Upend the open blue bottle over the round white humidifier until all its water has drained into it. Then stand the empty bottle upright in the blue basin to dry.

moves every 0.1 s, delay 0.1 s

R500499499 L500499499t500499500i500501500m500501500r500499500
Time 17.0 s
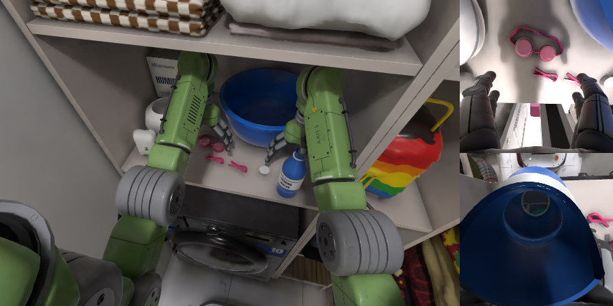C550 R547631353500600500403500523126t518426647i518574647m482574647r482426647e549591278 L481632372500600500597500477126t518574647i518426647m482426647r482574647e464591299

R500497498 L500499498501500500500t500494500i500506500m500506500r500494500
R500494498 L501498497503500499500t500488500i500512500m500512500r500488500
R500489498e500497503 L502497496506500499500t500489500i500511500m500511500r500489500e500503497
R500483498 L502497494509500498500t500491500i500511500m500511500r500489500
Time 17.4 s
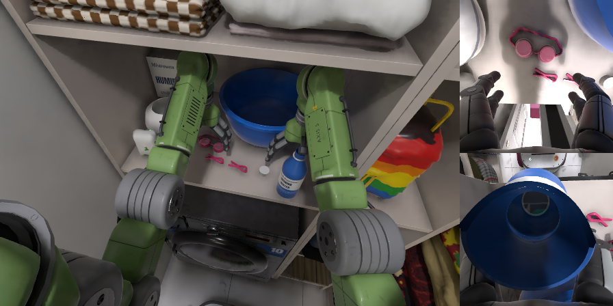C550 R547630352500600500403500523126t518426647i518574647m482574647r482426647e549590278 L481631372501600503597500477113t518565647i518435647m482435647r482565647e464592298

R500482497503500499500 L503496493512501497500t500494500i500511500m500511500r500489500
R500484496506500499500 L503496492514501497500t500495500i500510500m500510500r500490500
R499488496511500498500e500501496 L503495492514501497500t500495500i500504500m500504500r500496500e498540485
R499491497515500496500 L503496492514500497500t500493500i500503500m500503500r500497500
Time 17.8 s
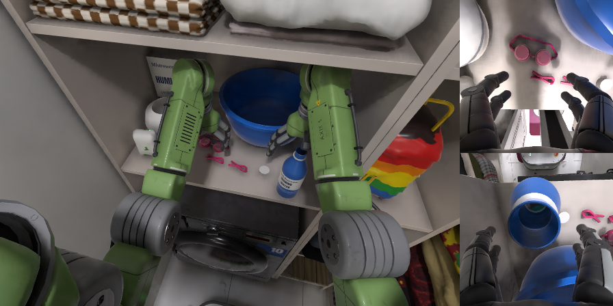C550 R547622352502600509403500523126t518426647i518574647m482574647r482426647e548589275 L483629370506597523597500476091t518555647i518448647m482448647r482552647e462603288

R499492496518500496500 L504497492514500497500t500500501i500507500m500507500r500493500
R500491495518500496500 L505495492514501496500t500491501i500522499m500522499r500478499
R499489492518500496500 L506496491513502496500t500498500i500500499m500500499r500500499
R497489487518500496500 L507496490513502497500t500499499i500493500m500493500r500507500
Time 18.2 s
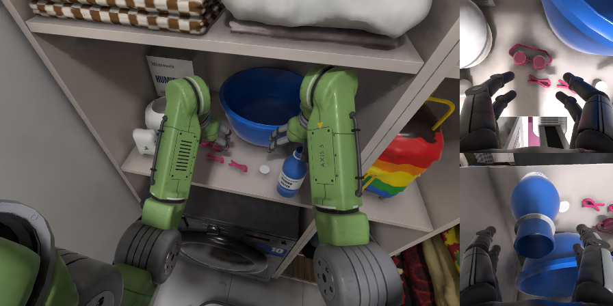C550 R547618352507595532403500523126t518426647i518574647m482574647r482426647e547598268 L485627368511591541597500475072t518549648i518461647m482461647r482539647e461612281

R495492479515500496500 L508496490514502497500t500502499i500489500m500489500r500511500
R494498470511500497500 L508496489514502496500
R492508463506501498500 L509497488514502496500
R491518458500501498500 L510497488514502496500
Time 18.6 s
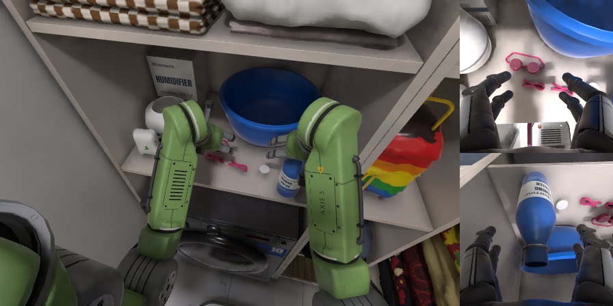C550 R545616342512586550403500523126t518426647i518574647m482574647r482426647e546609254 L488625364516580558596500472083t518550647i518450647m482450647r482550647e459621271

R492525455495502498500 L512496485513503496500
R495529455491503498500 L516496480512503496500
R503529458488504497500 L521497475512504496500
R514528461487505496500 L525496471511505496500
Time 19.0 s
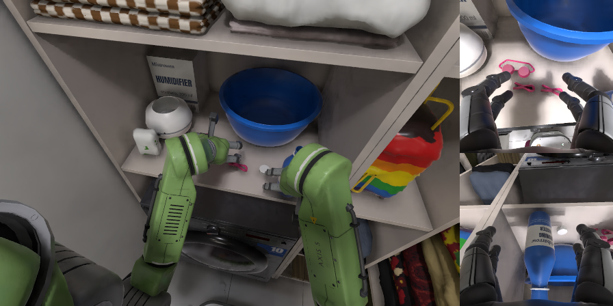C550 R542627324516589544403505526126t518426647i518574647m482574647r482426647e548615237 L494624358523567571595500469083t518550647i518450647m482450647r482550647e456629259

R527523467488504496500 L527495468511506496500
R539518475489503495500 L529494466510506496500
R548513481490502494500 L531494464509507496500
R552509485492502494500 L534493463508507496500
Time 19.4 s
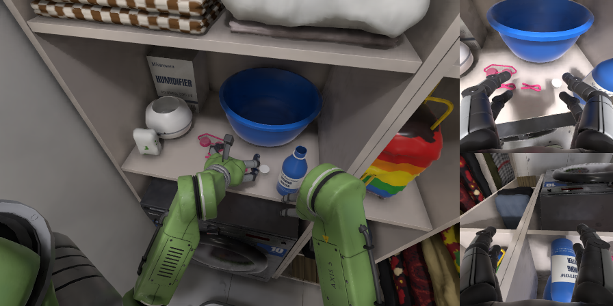C550 R555636311523593528405515529126t518426647i518574647m482574647r482426647e551615227 L507621344533553578592500461083t518550647i518450647m482450647r482550647e448633248

R553506488494501493500 L535492463507508496500
R553504490495501492500 L536491464506509497500
R545502491496501493500 L535492469505508497500
R532501494497501494500 L533494474504508497500
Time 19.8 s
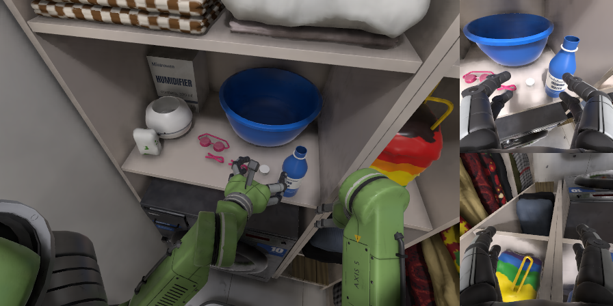C550 R578638305532592520408526528126t518426647i518574647m482574647r482426647e549615224 L522617328544543579587500451084t518550647i518450647m482450647r482550647e440634246

R519500497498501496500 L526496482502506498500
R508500498 L517496489501504499500
L510498494501503499500
hold
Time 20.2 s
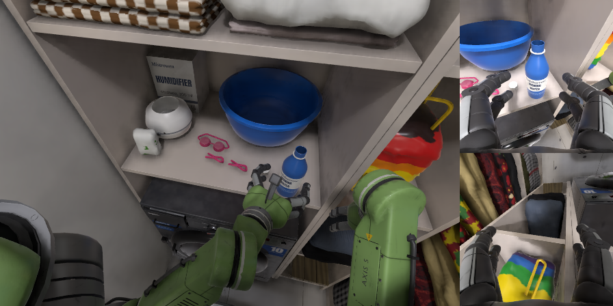C550 R585638304536591518409530528126t518426647i518574647m482574647r482426647e548615225 L532615321551539577583500445084t518550647i518450647m482450647r482550647e441634250

hold
hold
L500500500
L502502504
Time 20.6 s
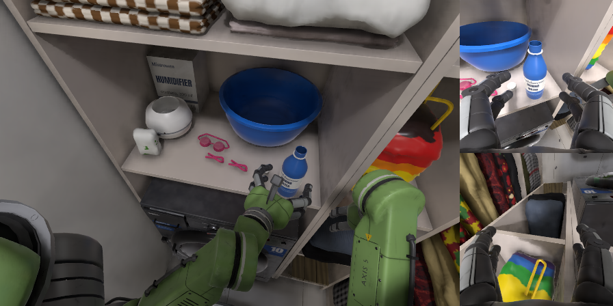C550 R585638304536591518409531528126t518426647i518574647m482574647r482426647e548615225 L532615321552539576583500444084t518550647i518450647m482450647r482550647e441635250

L505504510
L509508518
L513511525
L515512527
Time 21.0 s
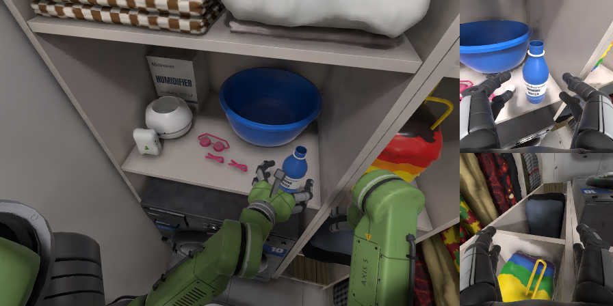C550 R585638304536591518409531528126t518426647i518574647m482574647r482426647e548615225 L536618327552539576583500444084t518550647i518450647m482450647r482550647e444635250

L515512525500500501500
L513511521
L511509516500500500500t500496500i500503500m500503500r500497500
L507506510t500493500i500505500m500505500r500495500
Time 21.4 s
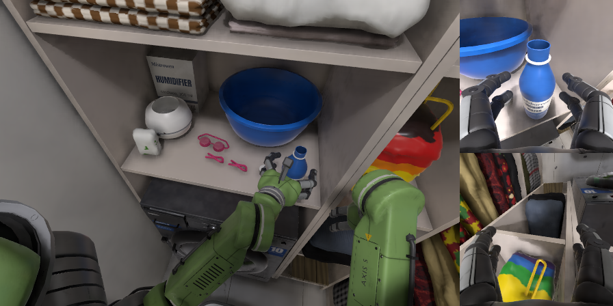C550 R585639304536591518409531528126t518426647i518574647m482574647r482426647e548615225 L542623337551540576583501444083t518550647i518450647m482450647r482550647e452637254

L504503506t500495500i500505500m500505500r500495500
Li500505500m500505500r500495500
L500500500i500505500m500505500r500495500
Li500505500m500505500r500495500
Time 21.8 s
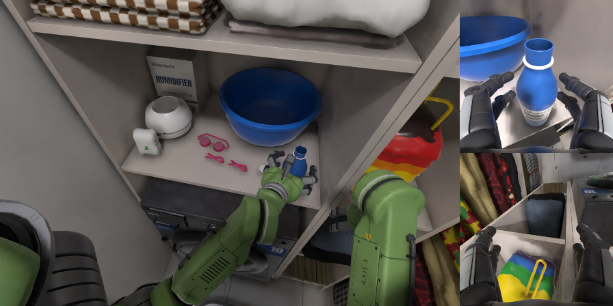C550 R585639304536591518409531528126t518426647i518574647m482574647r482426647e548615225 L544624340551539576583500444072t518544647i518456647m482456647r482544647e455637256

Lt500496500i500505500m500505500r500495500
Li500505500m500505500r500495500
Lt500495500i500505500m500505500r500495500
Lt500495500i500505500m500505500r500501500
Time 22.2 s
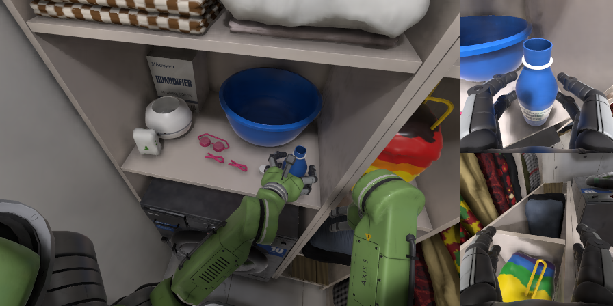C550 R585639304536591518409531528126t518426647i518574647m482574647r482426647e548615225 L544624340551539576583500444063t518541647i518462647m482461647r482539647e455637256

Lt500495500i500505500m500499500r500501500
Lt500495500i500505500m500499500
Lt500495500i500505500
Lt500499500i500505500
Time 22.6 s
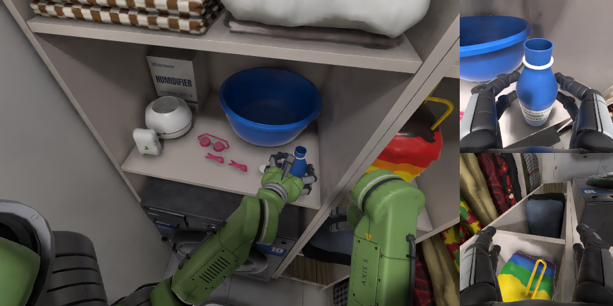C550 R585638304536591518409531528126t518426647i518574647m482574647r482426647e548615225 L544624340551539576583500444052t518535647i518467647m482461647r482541647e455637256

Lt500495499i500507499m500508499r500492499
Lt500485496i500520495m500521496r500479496
Lt500476493i500531489m500532491r500467492
Lt500476493i500533488m500534490r500466491
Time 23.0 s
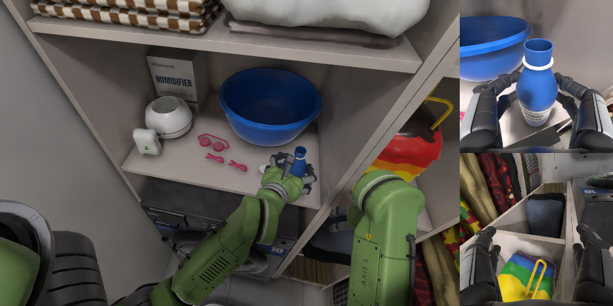C550 R585639304536591518409531528126t518426647i518574647m482574647r482426647e548615225 L544624340551539576583500444047t519533646i518470646m482464646r482538646e455637256

L499499499i500532488
hold
L499500499
hold
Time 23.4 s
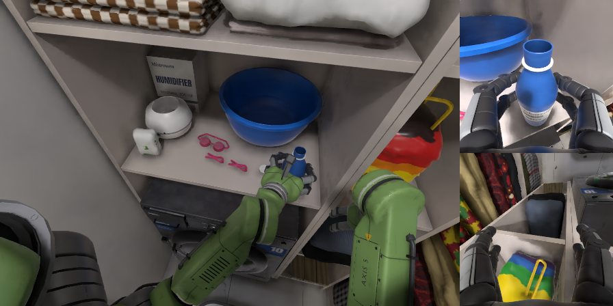C550 R585639304536591518409531528126t518426647i518574647m482574647r482426647e548615225 L544624340551540576583500444045t519531646i518470646m482464646r482538646e455637256

hold
L498496499499499499500
L496490500497497498500
L491480504495494496500
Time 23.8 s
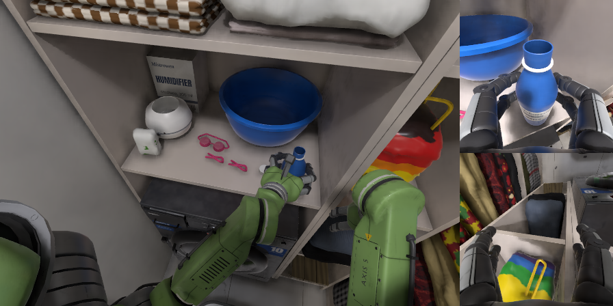C550 R585639304536591518409531528126t518426647i518574647m482574647r482426647e548615225 L543623340551540576583499445045t519531646i518470646m482464646r482538646e455637256

L483472508493491494500
L472466514491489492500
L462463520490487491500
L455465525490487490500
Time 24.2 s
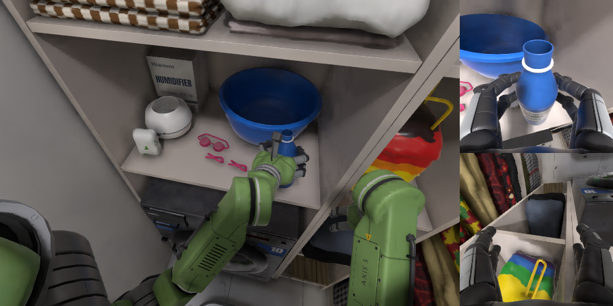C550 R585639304536591518409531528126t518426647i518574647m482574647r482426647e548615225 L534612345545544578589485458045t519531646i518470646m482464646r482538646e459634259

L450470529491487490500
L446474530492488491500
L444477530493488491500
L444479530494488491500
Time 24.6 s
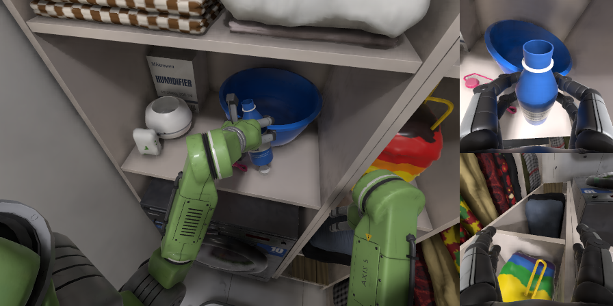C550 R585639304536591518409530528126t518426647i518574647m482574647r482426647e548615225 L512600357538549579591467477045t519531646i518470646m482464646r482538646e462629266

L444482530495488490500
L444484532497487489500
L446487534497486488500
L449490537498485487500
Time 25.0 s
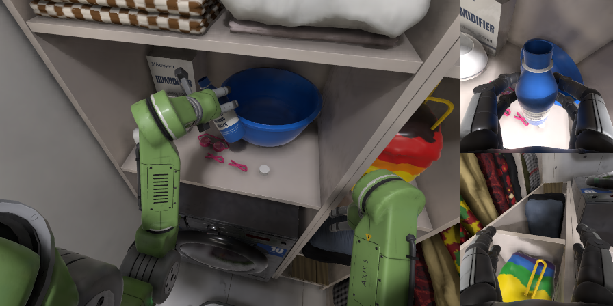C550 R585638304536591518409530528126t518426647i518574647m482574647r482426647e548615225 L488592372531549581587451496045t519531646i518470646m482464646r482537646e459625276

L454494540499485485500
L462496539501485485500
L470498534501487487500
L482499524501490490500
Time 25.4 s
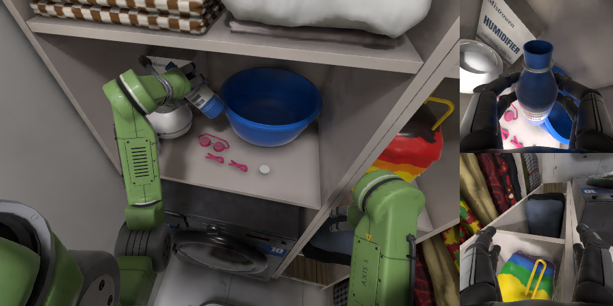C550 R585638304536591518409531528126t518426647i518574647m482574647r482426647e548615224 L468590391523545586572432516045t519531646i518470646m482464646r482537646e454623288

L491500514502494494500
L497500505502497497500
hold
hold
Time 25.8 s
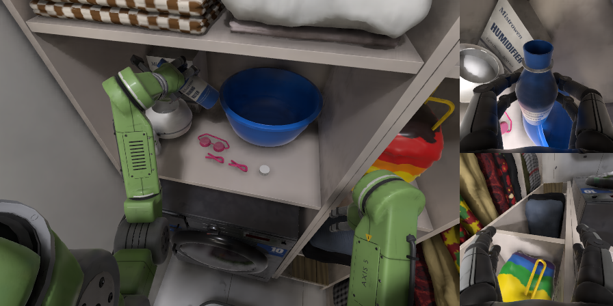C550 R585638304536591518409531528126t518426647i518574647m482574647r482426647e548615224 L465590395521542588567428519045t519531646i518470646m482464646r482537646e453623290

L501499499
L500499500500499500500
L500500504501497498500
L500501510502495495500
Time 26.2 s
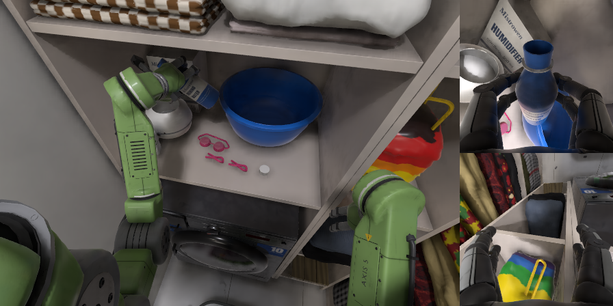C550 R585638304536591518409531528126t518426647i518574647m482574647r482426647e548615224 L465591396519541589566427520045t519531646i518470646m482464646r482537646e453623290

L499504519504491490500
L497507528506487486500
L497510532508484482500
L498511532511484480500
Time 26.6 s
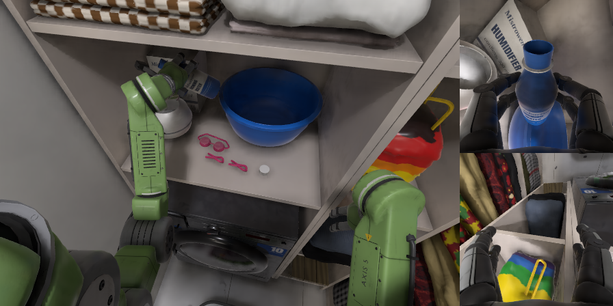C550 R585638304536591518409531528126t518426647i518574647m482574647r482426647e548615224 L464593406512534593550417523044t519531646i518470646m482464646r482537646e455625292

L500514525513486479500
L501515516514489478500
L503516507514492478500
L503517501513495479500t499479494i501532488m501534489r501467491
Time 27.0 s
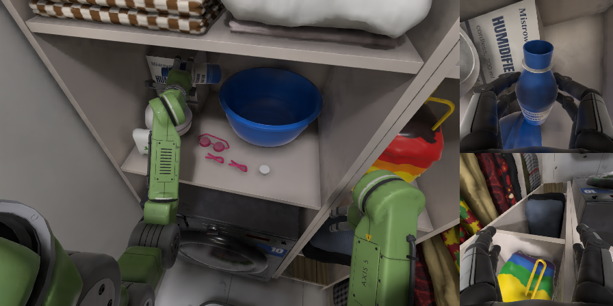C550 R585638304536591518409531528126t518426647i518574647m482574647r482426647e548615224 L464599416501515599517403514044t519531646i518470646m482464646r482537646e457631290

L502517498512497480500
L500516498510499481500t500476493i500534488m500536489r500465490
L499513498508500481500
L497509498507500480500
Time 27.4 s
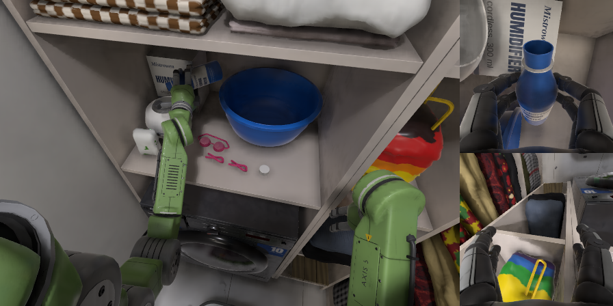C550 R585638304536591518409531528126t518426647i518574647m482574647r482426647e548615224 L465606416500499600488401499044t519531646i518470646m482464646r482537646e457638284

L495502496506500480500
L494496495505501480500
L492491495504501479500
L489489496503500477500
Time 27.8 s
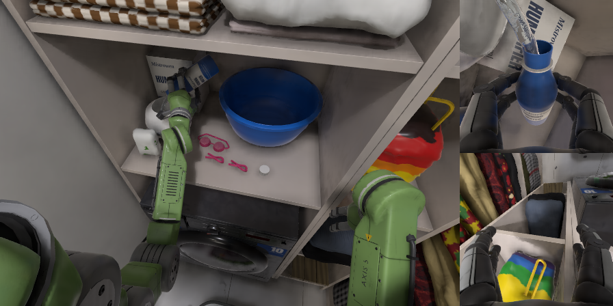C550 R585638304536591518409531528126t518426647i518574647m482574647r482426647e548615224 L463606415499491600459409491044t519530646i518470646m482464646r482537646e456640281

L486486497504500476500
L483487499504500474500
L481490500503500473500
L480492500503499473500
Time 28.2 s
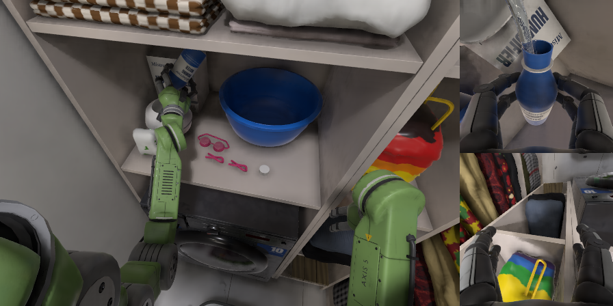C550 R585638304536591518409531528126t518426647i518574647m482574647r482426647e548615224 L456601415495487599428432488044t519530646i518470646m482464646r482537646e455640282

L481494498503499475500
L484495496503500477500
L488496495503500483500
L492497496502500490500
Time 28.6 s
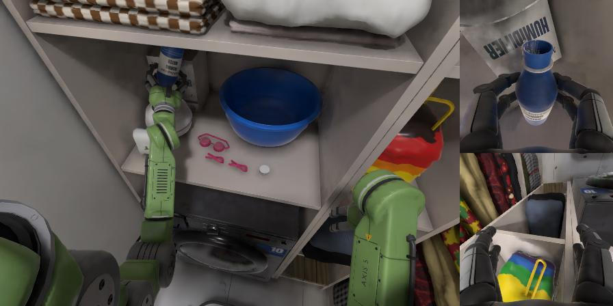C550 R585638304536591518409531528126t518426647i518574647m482574647r482426647e548615224 L449599414490486598409462485044t519530646i518470646m482464646r482537646e454640282

L497499498501500495500
hold
hold
hold
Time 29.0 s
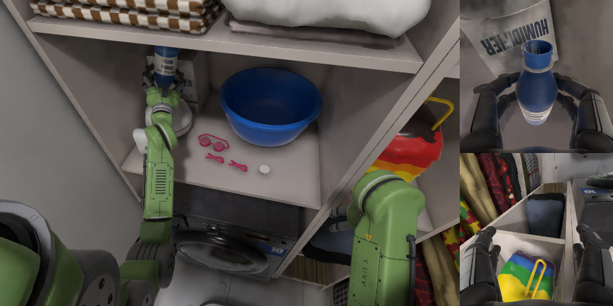C550 R585638304536591518409531528126t518426647i518574647m482574647r482426647e548615224 L447599414489485598406468485044t519530646i518470646m482464646r482537646e454641282

hold
L500498498
hold
hold
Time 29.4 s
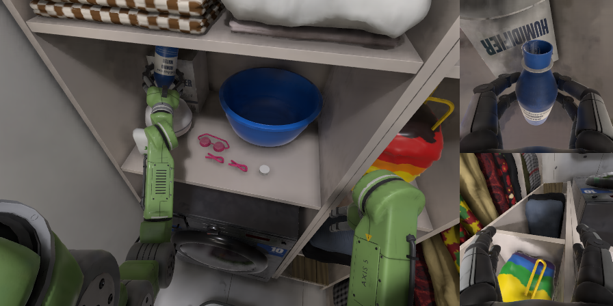C550 R585638304536591518409531528126t518426647i518574647m482574647r482426647e548615224 L447598414489485598406468485044t519530646i518470646m482464646r482537646e454641282

hold
hold
hold
hold
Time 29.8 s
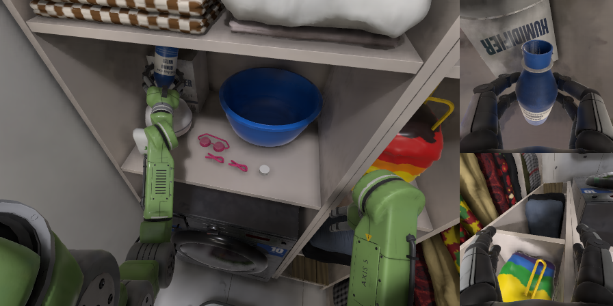C550 R585638304536591518409531528126t518426647i518574647m482574647r482426647e548615224 L447598414489485598406468485044t519530646i518470646m482464646r482537646e454641282

hold
hold
hold
hold
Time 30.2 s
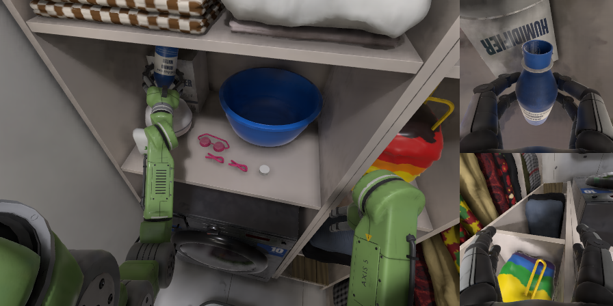C550 R585638304536591518409531528126t518426647i518574647m482574647r482426647e548615224 L447598414489485598406468485044t519530646i518470646m482464646r482537646e454641282

hold
L505497499499500504500
L512495500497500509500
L522492501495499516500
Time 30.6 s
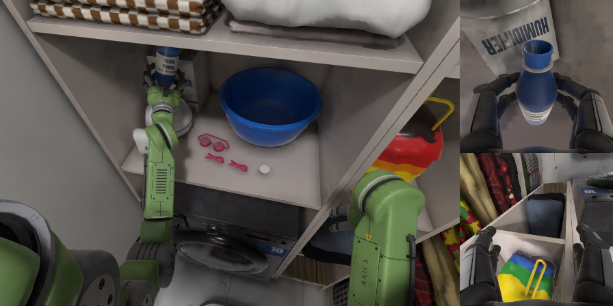C550 R585638304536591518409531528126t518426647i518574647m482574647r482426647e548615224 L449598414489486598408464485044t519530646i518470646m482464646r482537646e454640282

L531489502494499523500
L538489502492500528500
L540489502492501531500
L540491502492502532500
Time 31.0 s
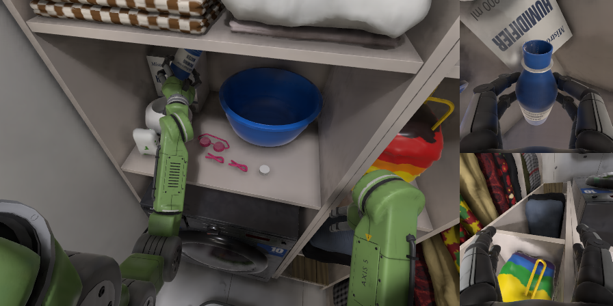C550 R585638304536591518409531528126t518426647i518574647m482574647r482426647e548615224 L463594415492493599427433490044t519530646i518470646m482464646r482537646e457638286

L539494501492502532500
L538496500492503532500
L537496500493505531500
L536498499493506531500
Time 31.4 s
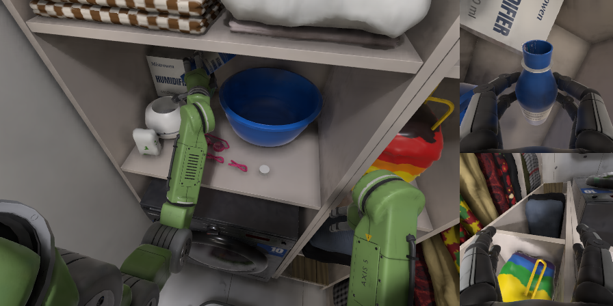C550 R585638304536591518409531528126t518426647i518574647m482574647r482426647e548615224 L481592416498503600472404502044t519530646i518470646m482464646r482537646e464632291

L535500499493506532500
L533502499494507532500
L530502499495508532500
L528505499495509531500
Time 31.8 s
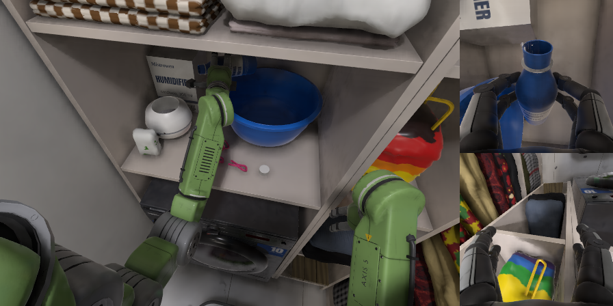C550 R585638304536591518409531528126t518426647i518574647m482574647r482426647e548615224 L494594416504512599514402511044t519530646i518470646m482464646r482537646e468629293

L527506499495510531500
L524507499496511531500
L522508499497511531500
L519510500497512531500
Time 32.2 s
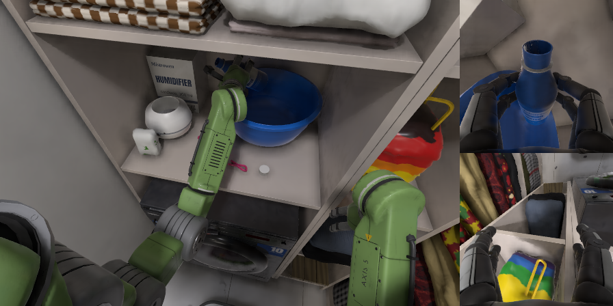C550 R585638304536591518409531528126t518426647i518574647m482574647r482426647e548615224 L506597416510521597559420511044t519530646i518470646m482464646r482537646e472625295

L518511501497513531500
L517512502498513530500
L517514504498514529500
L518517506498514529500
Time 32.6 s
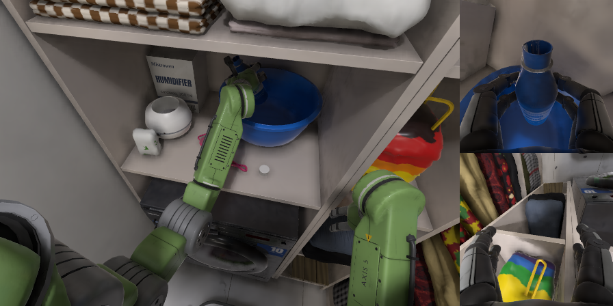C550 R585638304536591518409531528126t518426647i518574647m482574647r482426647e548615224 L514603417516531594589455499044t519530646i518470646m482464646r482537646e474622297

L520519508499515528500
L522524509499514524500
L521527510500511518500
L519525508500508512500
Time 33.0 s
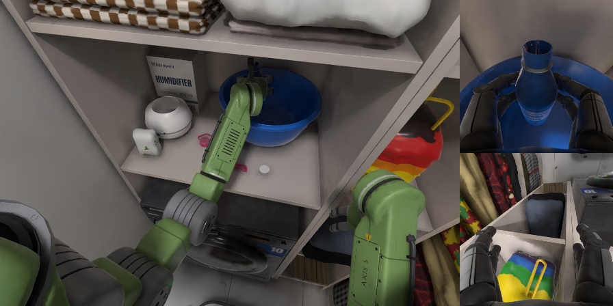C550 R584638304536591518409531528126t518426647i518574647m482574647r482426647e548615224 L524613421521540589598491481044t519530646i518470646m482464646r482537646e477618301

L516522506500505506500
L511517504500503502500
L507513502
L504507500501501500500
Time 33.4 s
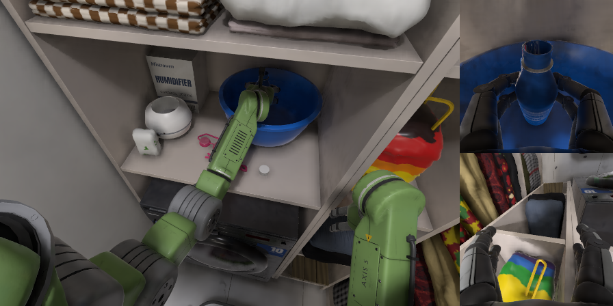C550 R584639303536591518409531528126t518426647i518574647m482574647r482426647e548615224 L530622424524542588597500474044t519530646i518470646m482464646r482537646e480617304

L502504499
L500501499
hold
hold
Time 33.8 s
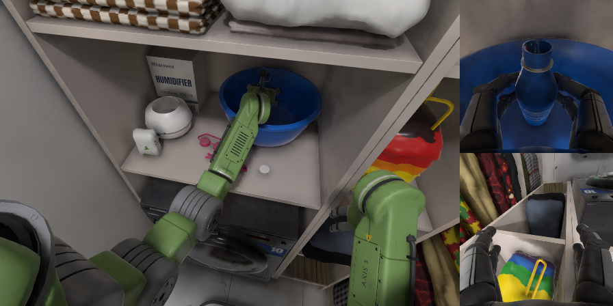C550 R585638304536591518409531528126t518426647i518574647m482574647r482426647e548615224 L531623424524541588596501473044t519530646i518470646m482464646r482537646e480618304

Lt499488497i500518495m500519496r500481497
Lt499500500i500501500m500501500r500499500
Lt500501500i500499500m500499500r500501500
L499501499t500501500i500499500m500499500r500501500
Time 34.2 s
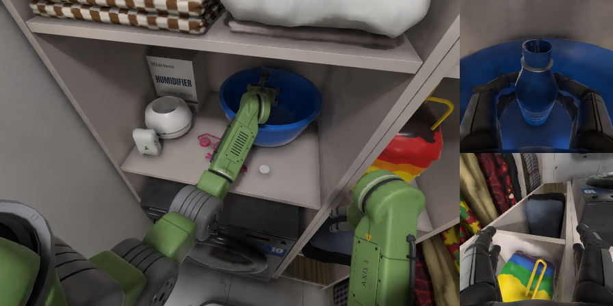C550 R584639304536591518409531528126t518426647i518574647m482574647r482426647e548615224 L531623424524541588596500473048t519532646i518468646m482462646r482539646e480617304

Lt500501500i500499500m500499500r500501500
Lt500502500i500498500m500498500r500502500
Lt500510500i500489500m500492500r500509500
Lt500515499i500484499m500490500r500510500
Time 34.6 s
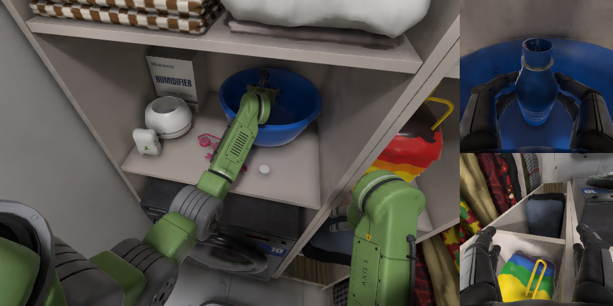C550 R584638304536591518409531528126t518426647i518574647m482574647r482426647e548615224 L531624424524541588596500473053t519535647i518466646m482460646r482541646e480618304

L499499499500500500500t499511500i500488500m500494500r500507500
Lt499503500i500496500m500499500r500501500
L499497497t500503500i500497500m500497500r500503500
L498495495t500508500i500492500m500492500r500508500
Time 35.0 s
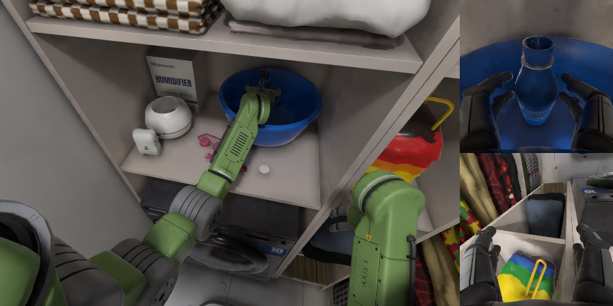C550 R584638304536591518409531528126t518426647i518574647m482574647r482426647e548615224 L531624424524542588596500473077t518547646i518453646m482453646r482549646e480618304

L497493490t500511500i500489500m500489500r500510500
L495490483m500492500r500507500
L493484475r500503500
L491479468
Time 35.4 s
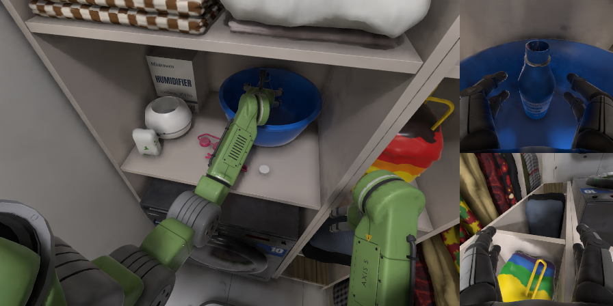C550 R584639303536591518409531528126t518426647i518574647m482574647r482426647e548615224 L530621419524541588596500473098t519557646i518443647m482443647r482558646e479619301

L489474462
L488472457
L488471455
L488472457
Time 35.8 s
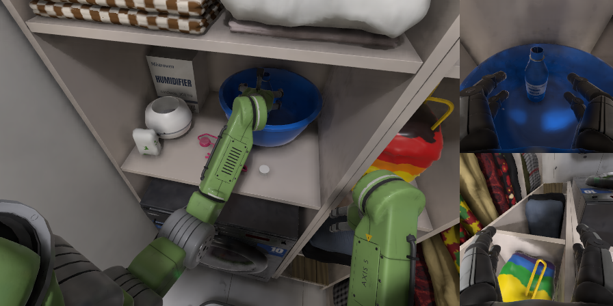C550 R585638304536591518409530528126t518426647i518574647m482574647r482426647e548615224 L525610402524541588596500473099t518558646i518443646m482442647r482558647e476622292

L490476464
L493483474
L496490485
hold
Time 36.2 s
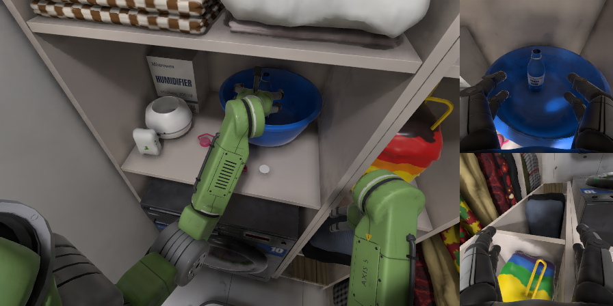C550 R585638304536591518409531528126t518426647i518574647m482574647r482426647e548615225 L522601389524541588596500473099t518558646i518443646m482442647r482558647e473623284

L499499499
hold
hold
hold
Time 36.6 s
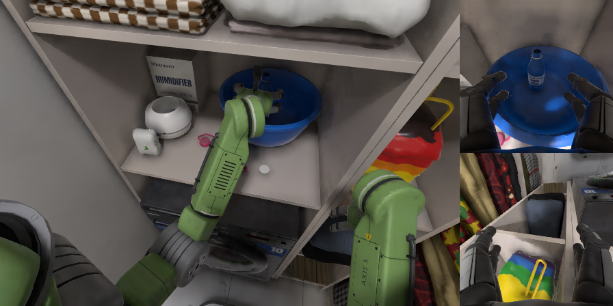C550 R585639304536591518409531528126t518426647i518574647m482574647r482426647e548615224 L521601388524541588596500473099t518558646i518443646m482442647r482558647e473623283

hold
L499499498
hold
hold
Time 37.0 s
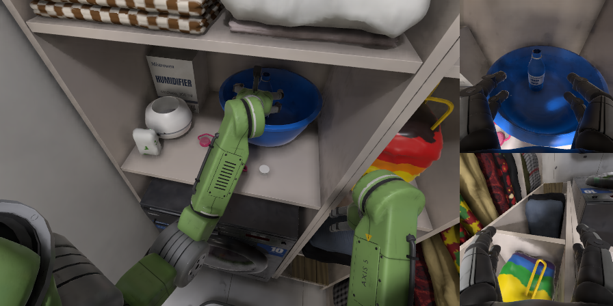C550 R585639304536591518409531528126t518426647i518574647m482574647r482426647e548615224 L521601388524541588596500473099t518558646i518443646m482442647r482558647e473623284

hold
hold
hold
hold
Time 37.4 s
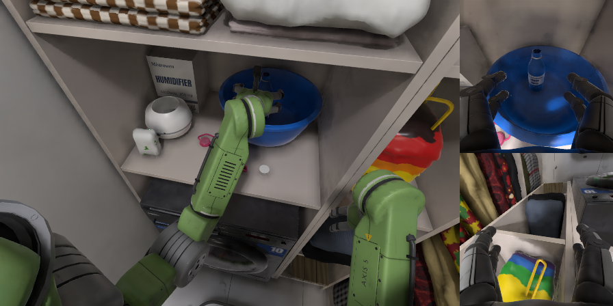C550 R585639304536591518409531528126t518426647i518574647m482574647r482426647e548615224 L521601388524541588596500473099t518558646i518443646m482442647r482558647e473623283

hold
hold
hold
hold
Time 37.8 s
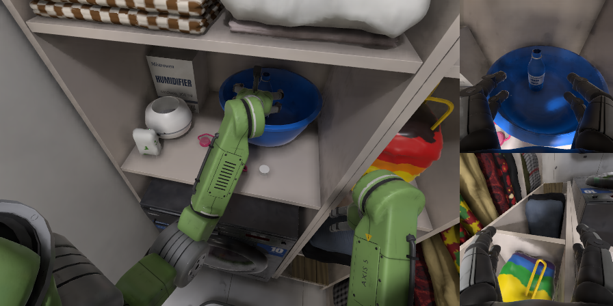C550 R585639304536591518409531528126t518426647i518574647m482574647r482426647e548615224 L521601388524541588596500473099t518558646i518443646m482442647r482558647e473623283

hold
hold
hold
hold
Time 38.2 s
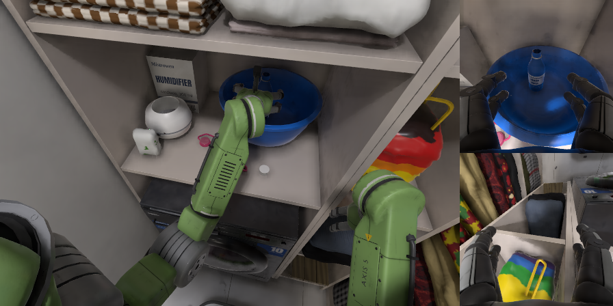C550 R585639304536591518409531528126t518426647i518574647m482574647r482426647e548615224 L521601388524541588596500473099t518558646i518443646m482442647r482558647e473623283

hold
hold
hold
hold
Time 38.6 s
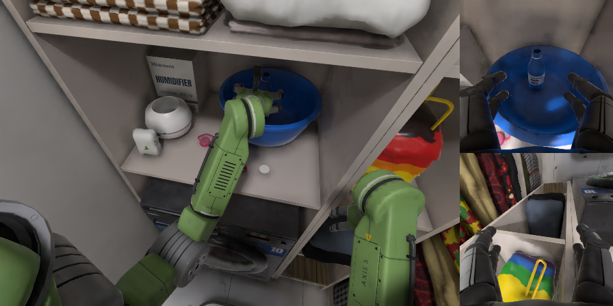C550 R585639304536591518409531528126t518426647i518574647m482574647r482426647e548615224 L521601388524541588596500473099t518558646i518443646m482442647r482558647e473623283

done
